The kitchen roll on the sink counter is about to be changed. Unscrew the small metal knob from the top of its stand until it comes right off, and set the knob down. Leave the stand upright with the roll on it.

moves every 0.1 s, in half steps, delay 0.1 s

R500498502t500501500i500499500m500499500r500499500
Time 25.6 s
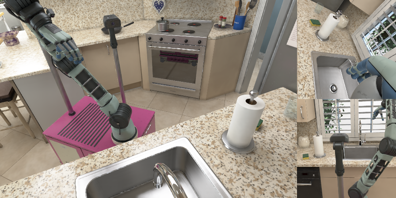C537 R425562400499600501592501460081t513490603i518589604m503590605r489590602l476588586e384594473

R516500501500504500500t500509501i500491501m500491500r500491500l500493504
R542504500500512498500t500511501i500493501m500488500r500488500l500491504
R568506498500520496500t500508501i500493501
R591508496500526496500t500505500i500495500l500497501
R605510497502528494500t500505500i500496500m500499500l500499501
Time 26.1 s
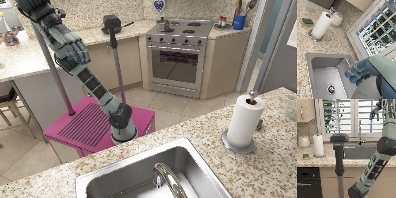C537 R439563399501600501585500448066t513500605i518579606m503578605r489578602l476579590e389592478

R603510497501528494500t500513500i500493500m500498500
R601510494501528494500t500503500i500499500
R603510495501530494500t500497500i500501500m500499500
R605510495501530494500
R603510495501528494500m500501500
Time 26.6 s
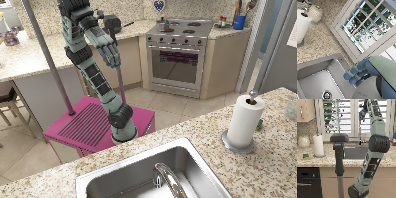C537 R467566397507600501568496427061t513503605i518577606m503576605r489578602l476578591e402587484

R605512495502528494500
R603512497502530494500
R603514495500530496500
R601512494500528496500
R603512495501528494500
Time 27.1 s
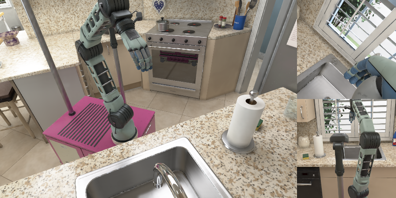C537 R498571394512599500543495410063t513502605i518577606m503577605r489578602l476578591e418582483

R603512495501530494500
R601514496501530494500
R601514494501528494500
R603514495502528494500
R603516495502528494500
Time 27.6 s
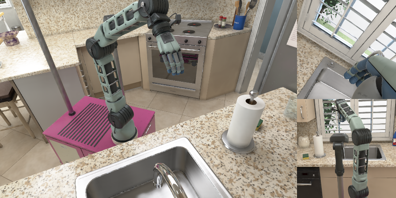C537 R527575392516599498517495402063t513502605i518577606m503577605r489578602l476578591e435580475

R603516495501530494500
R599516494501530494500
R601518494502528494500
R603518495502528494500
R603520495501528494500
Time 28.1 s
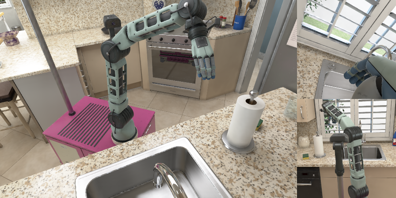C537 R552580390519598495492496400063t513502605i518577606m503577605r489578602l476578591e458581463

R601522494500530496500
R601524494502530496500
R601526494502530494500
R599530496501530494500
R595532496501528494500
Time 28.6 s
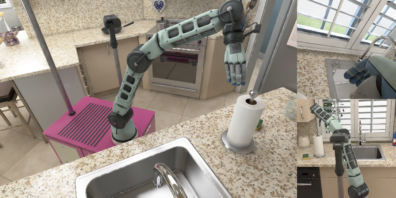C537 R579587388522597490464498407063t513502605i518577606m503577605r489578602l476578591e491593452

R581534497500524496500
R560532497500518496500
R532518499500512498500
R510506499
hold
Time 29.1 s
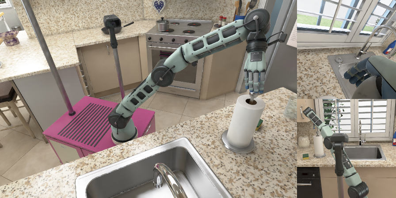C537 R594594387522597487451499413063t513502605i518577606m503577605r489578602l476578591e512608447

hold
hold
R498498502
hold
R498496504
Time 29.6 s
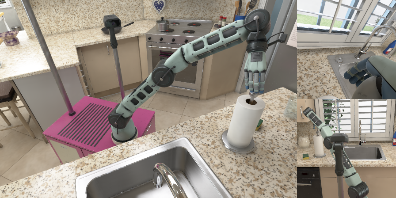C537 R593594387522597487451499413063t513502605i518577606m503577605r489578602l476578591e512607447

hold
hold
R498500502m500499500r500499500l500499500
R497510508502504502500t500509500i500492500m500491500r500491500l501491501
R499522514505508506500t500512500i500489500m500488500r500488500l500489501
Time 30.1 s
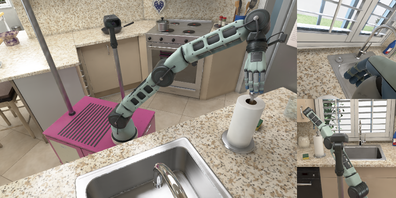C537 R593595388521597487450500413060t513503605i518576606m503575605r489576602l477575591e511607447

R501532516505510508500t500511500i500489500m500488500r500488500l500486501
R499536514505510508500t500510500i500489500m500488500r500488500l500489500
R497528510505508506500t500510500i500490500m500495500r500495500l500495500
R500524502503508506500t500505500i500494500m500495500r500495500l500496500
R498518500502506504500t500504500i500496500m500497500r500496500
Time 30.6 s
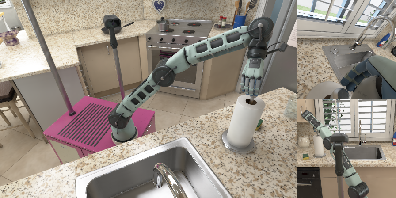C537 R593603390514599490443500418028t513519605i518559606m503560605r489561602l477561592e513608448

R498512502502502502500t500503499i500497499m500498499r500493500l500495500
Rt501513497i500492498m500496499
R500502502500498500500t502521493i499488496m500495498
R498498502500496500500t501519494i499489497
R498498500500496500500t501518495m500494499r500498500l500498500
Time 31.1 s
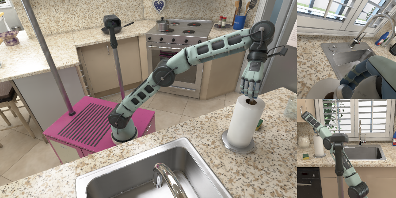C537 R593605390513599491443500418025t513521604i518558605m503559605r490554602l477556592e512607448

R498498500500496500500t501517495
R498498500500492500500t501516496
R498498500502470504500t501515496i500490498
R498498500503442506500t501513497i500491499m501495499
R498498502503418510500t499512498i500493499m501496499
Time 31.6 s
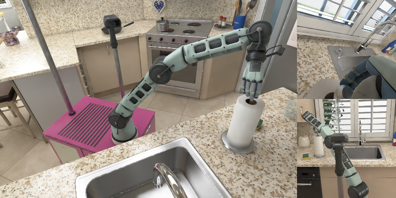C537 R594605390511599496464500407024t515520604i518556605m503558605r490552602l477554592e504601449

R498496502501402512500t497510498i499495499m501497499
R500496502499396512500t496507498i499496499m500498499
R500496504495394512500t496505499i500497499m500498499
R498498504493396511500t497504499i500498499m500499499
R496498504491394509500t498503499
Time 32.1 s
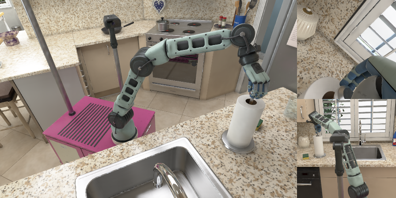C537 R594605391499600499563500422026t513520604i518557605m503559605r490552602l477554592e484591448

R498498504489396507500t498505499m500498499
R496496504487396507500t499509498i500496499m500497499
R496496502488394505500t500513497i500494499m500496499
R496496502488394501500t500515497i499493499
R494496501486392499500m501495499
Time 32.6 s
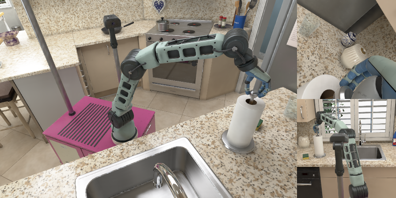C537 R593605391499599488600500499025t512520604i518556605m503559605r490552602l477554592e477592437

R494498499486394497500t500514497e517538419
R494498499488394495500t500511498i500494499m501496499
R494498498491398493500t499508498i500496499m500497499
R494498498493408491500t498506499i500497499m500498499
R496500496495424492500t498504499i500498499
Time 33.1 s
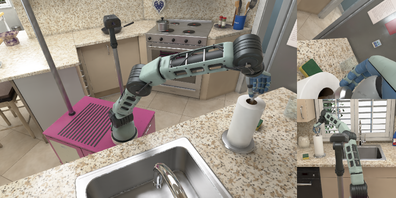C537 R592605391519597485560500580026t513519605i518557605m504559605r490552602l477554592e487604418

R496500498498456496500t498503499i500499499m500499499
R498500502500484500500i500499500
Rt499506499i499497500m500498500
R500498502t499511498i499494499m500496499
Rt500515497i499491498m500495499
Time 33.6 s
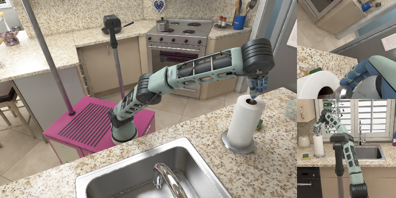C537 R592605391523597489543500590026t513520604i518558606m504559605r490552602l477554592e493609415

Rt500510498i500494499m500496499
R500498502500502500500t500503500i500498500m500499500
Rt500498500i500501500m500501500r500501500l500501500
R500498502500504500500t499497500i500502500m500503500r500503500l500503500
Rt499496500i500504500m500504500r500504500l500504500
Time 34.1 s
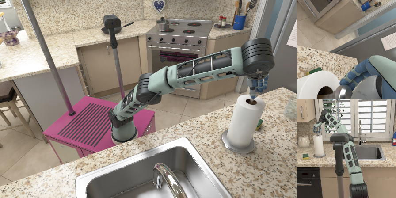C537 R592605391523597489544500590029t514518605i518559606m504560605r490553602l476555592e492609415

R500498502500504500500t499496500i500504500m500505500r500505500l500505500
R500496502500508500500t500495500i500507500m500505500r500512500l500511500
R500496504502532504500i500505500m500503500r500510500
R501496506503558506500l500508500
R501496506507582507500
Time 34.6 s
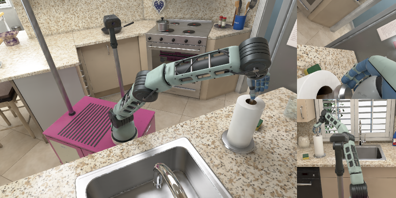C537 R593605391517597485565500576041t513513605i518566606m504566605r489566602l476567592e486603419

R502496504509596507500r500501500
R502496502512604505500
R504496502512604501500
R502496500512606499500
R500496500512606497500
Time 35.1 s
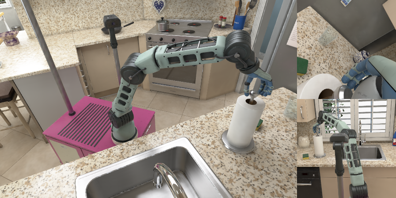C537 R593605391499599489600500493041t513512605i518566606m504566605r489566602l476569592e478591437

R500496500512608495500
R500496500511606493500
R498496500509604491500
R498496500509606489500
R498496500505604488500
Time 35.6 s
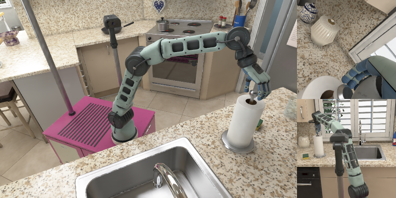C537 R593605390501600501549500413042t513512605i518566606m504566605r489566602l476569592e485591449

R498496500503606488500
R498498502501606488500e582542503
R498500504499604488500
R496498504497594490500
R498498504497574492500
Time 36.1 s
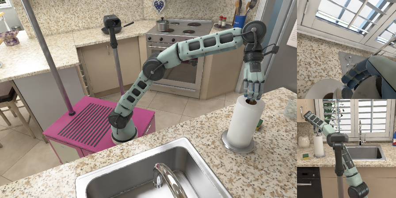C537 R593605390512599494459500409042t513512605i518566606m504566605r489566602l476569592e506602450

R500500504498544496500
hold
hold
hold
Rt500505500i500495500m500495500r500496500l501497500
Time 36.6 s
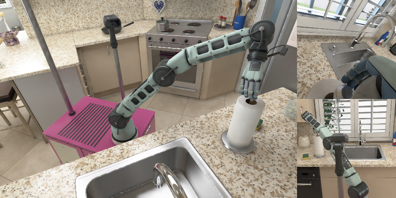C537 R593605390513599491442500418042t513512605i518566606m504566605r489566602l476569592e513608448

R498498502500498500500i500494500r500495500l501491500
Rt500505500i500494500m500495500r500495500
R498496502500496500500t500505500i500494500m500495500r500495500l500497500
Rt500505500r500495500l500498500
R498498502500492502500t500503499i499497499m500499499r500493500l500495500
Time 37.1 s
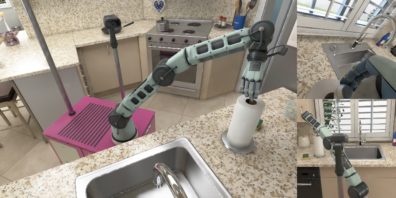C537 R593605390513599491444500417028t513519605i518559606m504560606r489559602l477561592e512607449

R498498502502468504500t500509498i499494498m500498499
R498496500501442506500t501512497i499493498m500497499
R498494502501418510500t501514496i500492498m500496499
R498496502501402512500t500516496i500492498m500496499
R498494502499396512500t500516496i500490498m500494499r500498500l500498500
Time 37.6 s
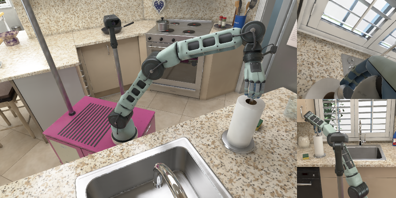C537 R594605391507600500499500400025t514521604i518557605m503559605r489554602l477556592e495596450

R498494502497394512500t499515496
R498494502493392511500t499514496i499491498
R498496502491396509500t499511497i499493498m500496498
R498496504489396507500t499508498i500495498e459494460
R496496504487394507500t499506499i500496499m500497499
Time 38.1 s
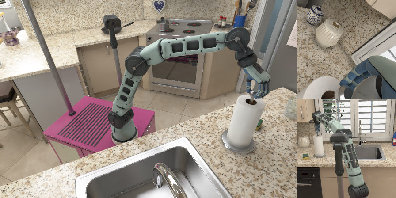C537 R594605391497600496583500444025t513520604i518556605m503558605r490552602l477554592e480590445

R496496502488394505500i500497500
R496496502488396501500t499509498i500496499
R494496499488396499500t499511498
R494496499486396497500t499509498i500497499
R494498499489396493500t499508498m500498499
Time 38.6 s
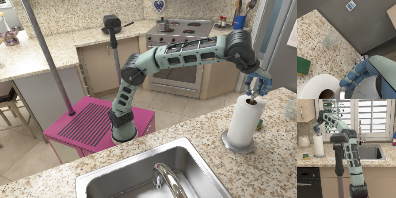C537 R593605391506598484593501538025t513519604i518556605m503558605r490552602l477554592e479595429

R492498497491396493500t499507499i499498500
R494498496493408493500
R496498498495424492500t499508498i499496499
R496500500498456496500
Rt498506498i500496499m501498499
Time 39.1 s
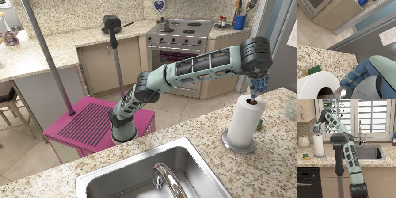C537 R592605391523597488544500590026t513520604i518557605m503559605r490552602l477554592e493609415

R498498500500498500500t498507498
Rt498510498i500495499m501497499
Rt499509498m500497499
Rt500503500i500498500m500499500
R500498502500502500500t500499500i500501500m500501500r500501500l500501500
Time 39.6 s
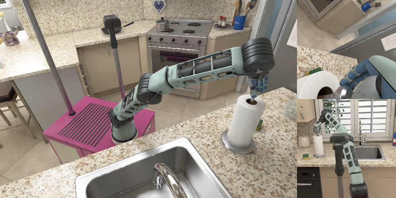C537 R592605391523597489543500590026t513520604i518557605m504559605r490552602l477554592e493609415

R500498502500504500500t500497500i500502500m500502500r500503500l500503500
R500498500500504500500t499496500i500504500m500504500r500504500l500504500
R498498500500504500500t499496500i500504500m500505500r500505500l500505500
R498498502500508502500t499496500i499507500m500505500r500509500l500511500
R500496504502532504500r500509500l500511500
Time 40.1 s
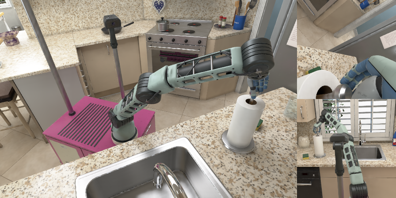C537 R592605391522597488547500588037t513514604i518563605m504564605r489558602l477560592e492608416

R501496506504558504500i500503500r500508500
R501494506507582507500i500501500
R504496504511598507500
R504496504512604505500e458450569
R502496502512606503500
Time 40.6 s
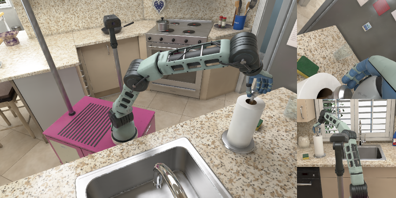C537 R593605391504599485595500531040t513513604i518566605m504566605r489566602l477569592e479595430

R502496500512606499500
R502496500512606497500
R500496500512606495500
R498496500511606493500
R498496500509608491500
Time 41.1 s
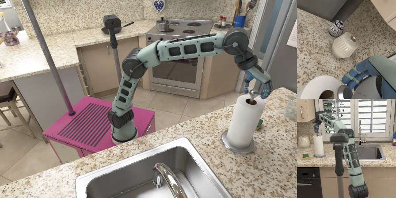C537 R593605391498600498578501438041t513513604i518566605m504566605r489566602l477569592e480590445

R498496500507604489500
R498498500507606489500
R496496500503608488500
R498498502501608488500
R498498504499604488500
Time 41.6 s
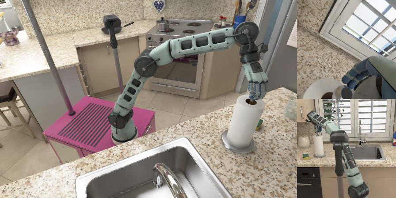C537 R593604390509600500492500400041t513513604i518566605m504566605r489566602l477569592e497597450

R498500504497590490500
R498498504497574492500
R498498504496544496500
R498500504498516500500
hold
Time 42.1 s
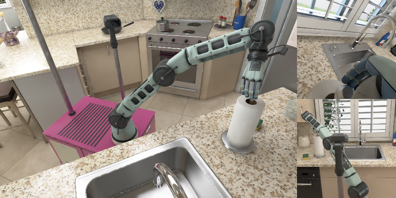C537 R593604390513599491442500418041t513513604i518566605m504566605r489566602l477569592e513608449

hold
Rt500504500i500496500m500496500r500495500l500498500
R498498500500498500500t500505500i500495500m500495500l500491500
R498498500500496500500t500505500i500495500m500495500r500495500
Rt500504500i500495500m500495500r500495500l500497500
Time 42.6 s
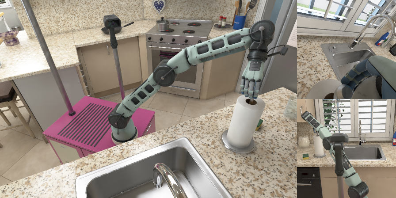C537 R593604390513599491444500417031t513517604i518561605m504561605r489561602l477561592e513608449

R498498502500496500500t500504500i500495500m500496500l500498500
R500498502500492502500
R500496502502468504500t500506499i500497499m500498499r500495500l500494499
R500498502503440506500t501517495i500492497m500495498
R496494502503418508500t502525492i500488496m500492497e408440500
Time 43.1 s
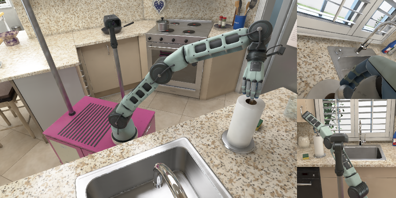C537 R594605390511599496465500406026t514520604i518557605m504559605r489555602l477556591e505602450

R498494502501402512500t501521493i499490497m500494498
R498494502497394514500t500520494i499489498m500492498r500498500l500499500
R500494504495396512500t500518495i499490498r500499500
R498494502493394511500t499516496i500491498m500493498
R498494502491394509500t499512497i500493498m501495498
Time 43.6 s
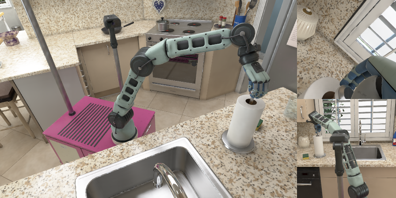C537 R594605391499600499564500423024t514521604i518557605m503558606r489553602l477555591e484591448

R496496504489394507500t498509498i500496499m501496499
R496496504489396507500t498506499i500498500m501497499
R496496502488396505500t498504499i500499500m500498499
R496496502486396501500t498503499e491518435
R494496501486394499500i499500500
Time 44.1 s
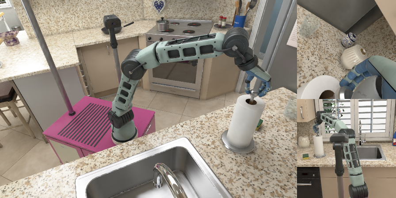C537 R593605391500599487600500500026t513519605i518557605m504558605r489553602l477555591e478592436

R494496499488396497500t499505499
R494498499488392495500t499510498i500498499
R492498497491394493500t499512498i500496499m500498500
R494498498493408491500t499512497m500497499
R496498498495426492500t499512497i500494499m500495499r500499500l500499500
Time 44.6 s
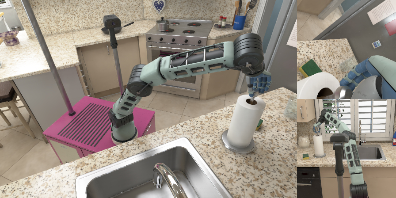C537 R592604391519597486560500580026t513520604i518557605m503559605r489553602l477555591e487604418

R496500500496454496500
R498500500t499510498
Rt499509498i499494499
R500498500t498508499i499495499
Rm500496499
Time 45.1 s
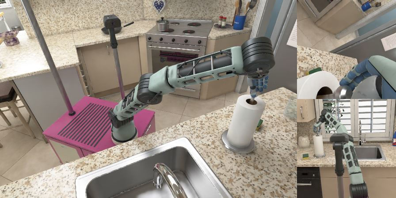C537 R592604391523597488543500590025t513520604i518557605m503558606r490552602l477554591e493609415

Rt499506499i500497499m500497499
Rt500502500i500499500m500499500
R500498502500502500500t500499500i500501500m500501500r500501500l500501500
R500498502500504500500t500498500i500502500m500502500r500503500l500502500
R500498502500504500500t499497500i500503500m500504500r500504500l500504500
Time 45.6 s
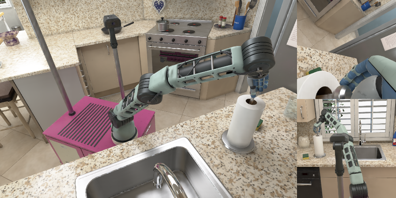C537 R592604391523597488544500590029t514518605i518559606m503559606r490553602l477555591e493609415

R498498502500504500500t499496499i500504500m500505500r500505500l500505500
R498498502502508502500t499494500i500507500m500506500r500509500l500512500
R500496502504532504500t499496500i500505500r500509500
R502496504503558506500r500509500l500508500
R501494506505582506500
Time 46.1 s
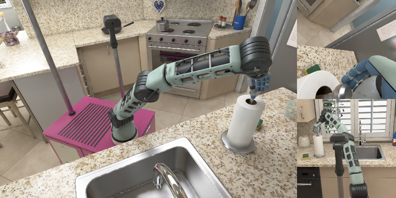C537 R593604391515598485570501572041t513512605i518566606m503566606r489565602l477568591e487604419

R504498504509598507500
R502496504512606505500
R502496502512606501500
R502496500512604499500
R502496500512604497500
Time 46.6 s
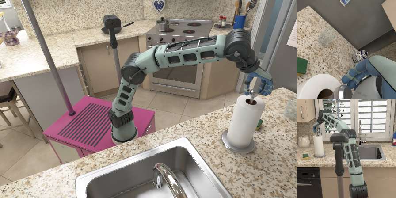C537 R593605391498600491598501483042t513512605i518566606m503567606r489567602l477568591e478592437

R500496502512606495500
R500496500511604493500
R498496500509606491500
R498496500507608489500
R498496500505606488500e555520517
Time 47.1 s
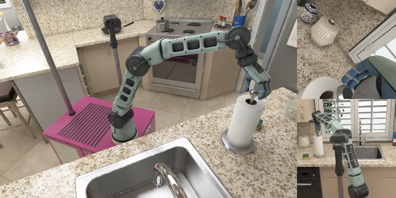C537 R593604390501600501550500413042t513512605i518566606m503567606r489567602l477568591e485591449

R498498502505606488500
R496498500501606486500
R498498504499604488500
R498498504497592490500
R498500504497576492500
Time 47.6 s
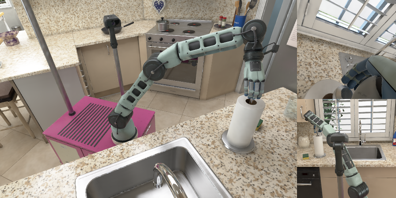C537 R593604390512599495459500409042t513512605i518566606m503567606r489567602l477568591e507603449

R496498504496544496500
hold
R498496504500504502500
hold
hold
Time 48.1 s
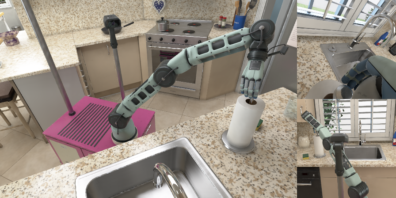C537 R594604390513599491442500419042t513512605i518566606m503567606r489567602l477568591e515609448

R498498502500498500500t500506500i500495500m500495500r500496500l500495500
R498498502500496500500t500507500i500494500m500494500r500495500l500494500
Rm500494500r500495500l500494500
R498498502500498500500t500505500i500495500m500494500r500494500l500495500
R498498502500496500500t500508498i500495499m500497499
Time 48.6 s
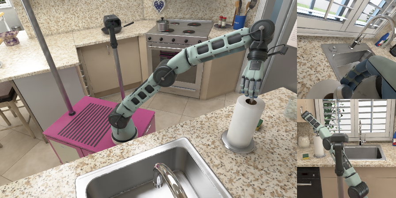C537 R593604390512599491444500417029t513519605i518560606m503560606r489561602l477561591e514608449

R498496502500492500500t501518495i499490498m500495498r500493500l500494500
R498496500502468504500t502524492i499488496m500493497
R498496500503440508500t501520494i499490497m500494498
R498496502503418512500t501518495m501493498r500497500l500498500
R500496502501404514500t500516495i500491498m501494498
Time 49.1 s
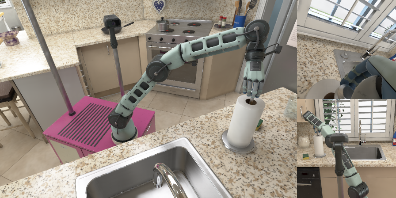C537 R594604390508600498481500402024t514521604i518557605m503559605r490554602l476555592e501599450

R500494502499398516500t500515496i500492498
R498494502497396516500t500513497i500493499m500495499
R498496502493394513500t499512497i499494499
R498496504489394511500t499511498i499495499m500496499e440482471
R498496504487392509500t499509498i500496499m500497499e451488466
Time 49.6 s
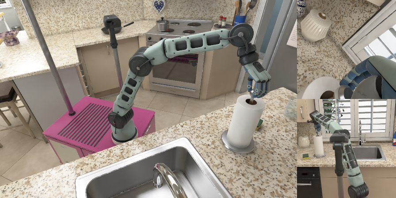C537 R594604391495600494577500436025t513520605i517557605m503559606r490553602l476555592e483591447

R496496504485392509500t499507498i500497499m500498499e463496463
R496496504486396505500t498506499i500498500
R494498501484394503500t498505499i500499500
R494498501484394499500t499507499i500498500
R494498501486394497500
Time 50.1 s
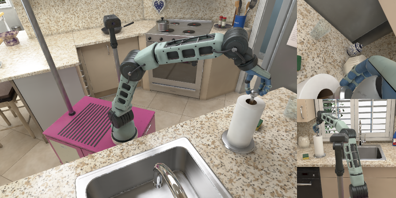C537 R593604391503598480598501519026t513519605i518557605m503559605r490553602l476555592e477592435

R494498498490394495500
R494498496494396496500t498507499
R494498496498408498500t498506499i500499500
R496498498500426500500t498505499m501499500
R498494500502456500500t498504499
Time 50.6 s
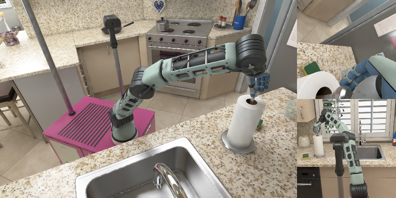C537 R592604391523596487549501587026t513520605i518558606m503559605r490553602l476555592e491607417

R498490500t498503499
R498492502i499499499
Rt499502499
Rt500503499i499497499
Rt500508499i500495499m500498499
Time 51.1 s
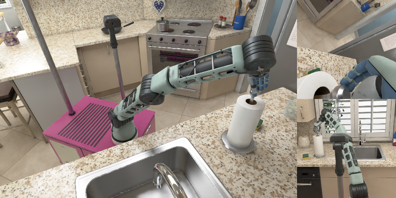C537 R592603391523597489543500590027t512520604i518559605m504559606r490553602l476555592e496611416

hold
R500502502t500502500i500499500m500499500
R500506502498502500500t500498500i500501500m500501500r500501500l500501500
R500506502498504500500t500497500i500503500m500503500r500503500l500503500
R500504502500504500500t500496500i500504500m500504500r500504500l500504500
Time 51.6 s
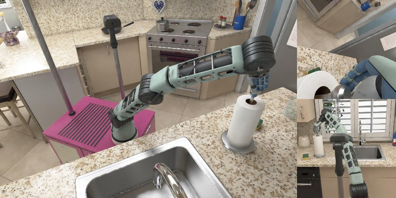C537 R592604390523597488544500590030t512518605i518560605m504560605r489553602l476556592e494609416

Rt500495500i500505500m500505500r500505500l500505500
R498496504500506500500t500495500m500505500r500509500l500510500
R498494506500526500500r500509500
R499496506500546500500r500508500l501507500
R501496506500562498500
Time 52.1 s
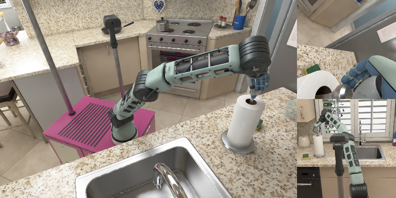C537 R593604391520597484561500579040t512513605i518565605m504566605r489565603l476567592e486603419

R502498504500574498500i499501500
R501496506500580500500
R502496504500578500500
R502496504498570498500
R500496502498556498500
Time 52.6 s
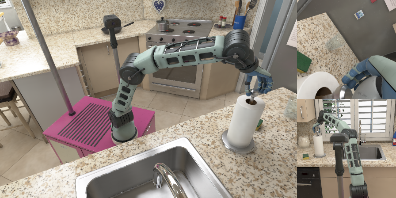C537 R593604391506597475597500523041t512512605i517566605m504566605r489566602l477568592e476591436

R500496504498534498500
hold
R498496502
hold
Rt500505500i500496500m500496500r500495500l500496500
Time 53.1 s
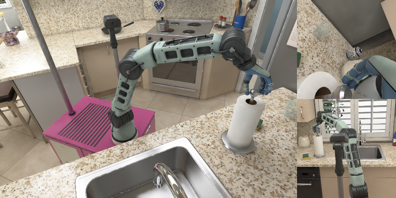C537 R593604391503597474600500508041t512512605i517566605m504566605r489566602l477568592e475590440

Ri500495500m500495500l500495500
R498498502500498502500t500505500i500495500m500495500r500494500l500495500
R498498502500496502500t500505500i500495500m500495500r500494500l500495500
Rt500505500i500495500m500495500l500496500
R498496504500498498500t501507498i500497499m500499499r500496500l500495500
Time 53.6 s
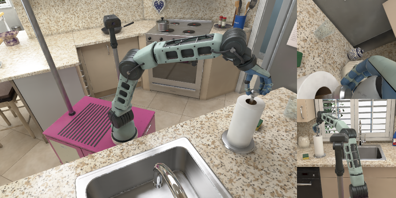C537 R593604391502597474599500510029t512517605i517559605m504558605r489558603l477560592e476590439

R498498504500492500500t502517496i500493498m500498499
R498498502500474500500t502520494i500492497m500497498e498508474
R498496502500456500500t502521494i500490498m500496499e502516456
R496496500500438500500t502521493i500489497m500495498
R496496502500424500500t502522493i500486497m500493498r500498500l500498500
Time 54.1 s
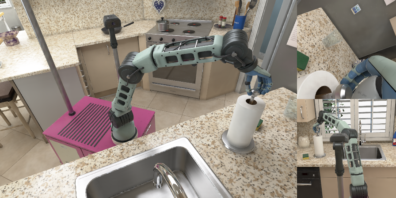C537 R593604391510597476592500539026t513521604i518559605m504559605r489556603l477558592e476593431

R496498500500418500500r500497500
R496498500500420500500t502520494l500498500
R496498502500430500500t502518495i499489497m500495499
R496498502500444500500t501515496i499491498m500496499
R498494502500466502500t501512497i499493498m500497499
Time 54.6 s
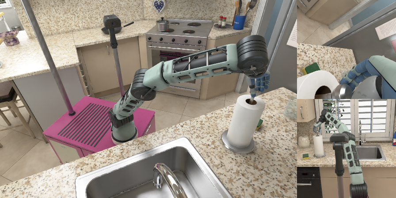C537 R592604391523596487548500588025t513520604i518558605m503558605r489553602l477555592e491607416

R500490502t501510498i499494498
Rt501508498m500497499
hold
Rt501511497i500492498
R498498504t501515497i500490498m501496499
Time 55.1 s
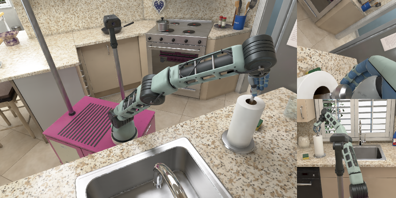C537 R593603390523597488543501590026t513520604i517559605m503558605r490553602l477555592e496611416

Rt501517496i500489498m501495499
R498496502t501518495i499488497
Rt501516495i499489497
Rt501514497i499491498
R498494504500502500500t500511497i500492498m500496498
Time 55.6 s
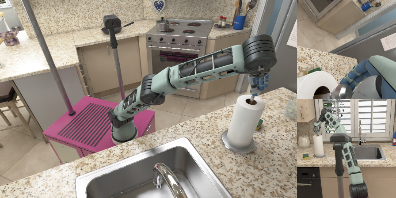C537 R592603391523597488543501590026t513521604i517559605m504558605r490553602l477555592e496611416

R498484504500516500500t500510498m500496499
R496472506500528498500t500509498i500493498
R483464515500524498500m500497499
R464464527500510500500
R438476543500504500500t501510498
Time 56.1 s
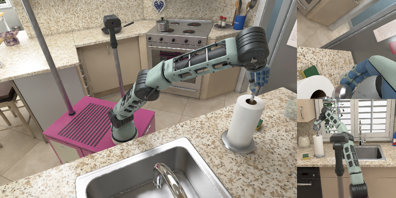C537 R589596393521597485556500583026t512520604i518559605m503558605r490553602l477555592e488604419

R421496556500504500500
R417520559500506500500t501512497i499492498m500496499
R425546556500506500500
R434568549500506500500
R446584540500506500500i500491498
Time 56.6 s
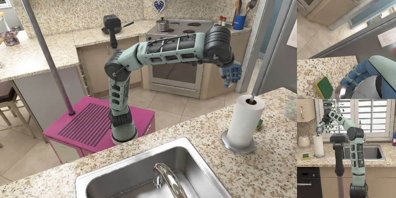C537 R569605407521597484561500580026t512520604i517559605m503558605r490553602l477555592e457585440

R457594529500504500500t501513497
R468600523500504500500
R477602516500506502500
R483602511500506502500m501496499
R487604507500506500500
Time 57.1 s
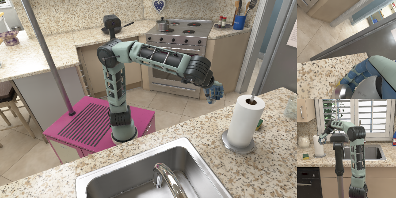C537 R561635412519597483565500576026t512520604i518559605m504558605r490553602l477555592e450581456

R492602505
R494604505498504500500
R496602504500506500500e498504474
R496580504500504500500
R496560500500504500500
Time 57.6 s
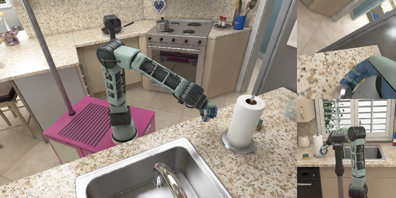C537 R559660413519597483568500573026t512520604i518559605m504558605r490553602l477555592e450582452

R500544504
R500540502
R498530502
R498522502
R500514502
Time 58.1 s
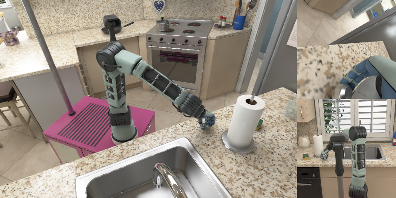C537 R559670413519597482569500573026t512520604i518559605m504558605r490553602l477555592e451583447

R500510500
R498504500
hold
hold
R498500502t501506499i499496499m500498499
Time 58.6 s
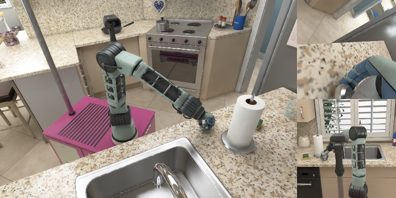C537 R560671413519597482569500573026t512520604i518559605m504558605r490553602l477555592e451583447

R498498502t501500500i500499500m500499500
R498496500t500499500i500502500m500502500r500502500l500502500
R498494500t500498500i500503500m500503500r500503500l500503500
R498484502t500497500i500504500m500504500r500505500l500505500
R498472502t500492500i500508500m500508500r500512500l500512500
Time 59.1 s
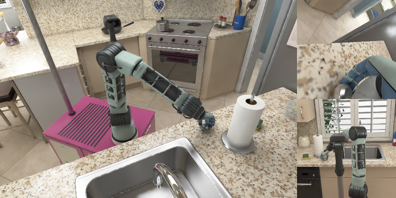C537 R559670413519597482569500573032t512518604i518562605m504561605r489556603l477558592e451583448

R498458504t500484500i500515500m500515500r500519500l499520499
R496442506m500514500l500517499
R487422511r500512499l500510498
R477408514
R466404521
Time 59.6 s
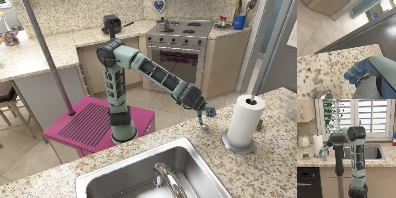C537 R557652414519597482569500573062t512502604i518576605m504577605r489576602l477577591e449581460

R460412527
R462430525
R470452518
R483472511
hold
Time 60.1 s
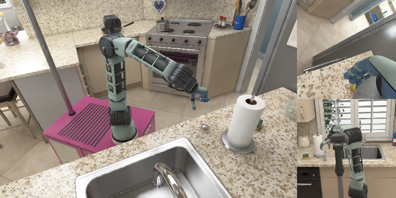C537 R549636419519597482569500573063t512501604i518577605m504577605r489577602l477576591e448580478

hold
hold
hold
hold
hold
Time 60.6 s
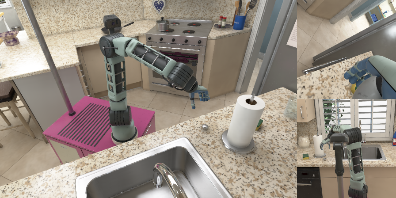C537 R549636419519597482569500573063t512501604i518577605m504577605r489577602l477576591e448580478

hold
hold
hold
hold
hold
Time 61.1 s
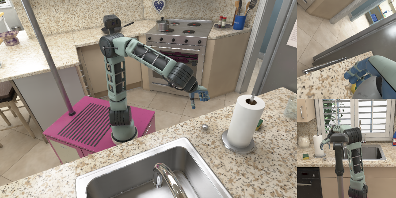C537 R549636419519597482569500573063t512501604i518577605m504577605r489577602l477576591e448580478

hold
hold
hold
hold
hold
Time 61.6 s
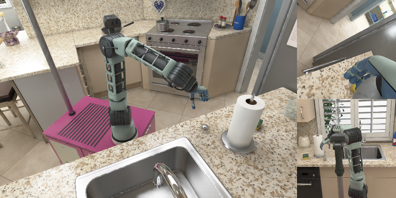C537 R549636419519597482569500573063t512501604i518577605m504577605r489577602l477576591e448580478

done
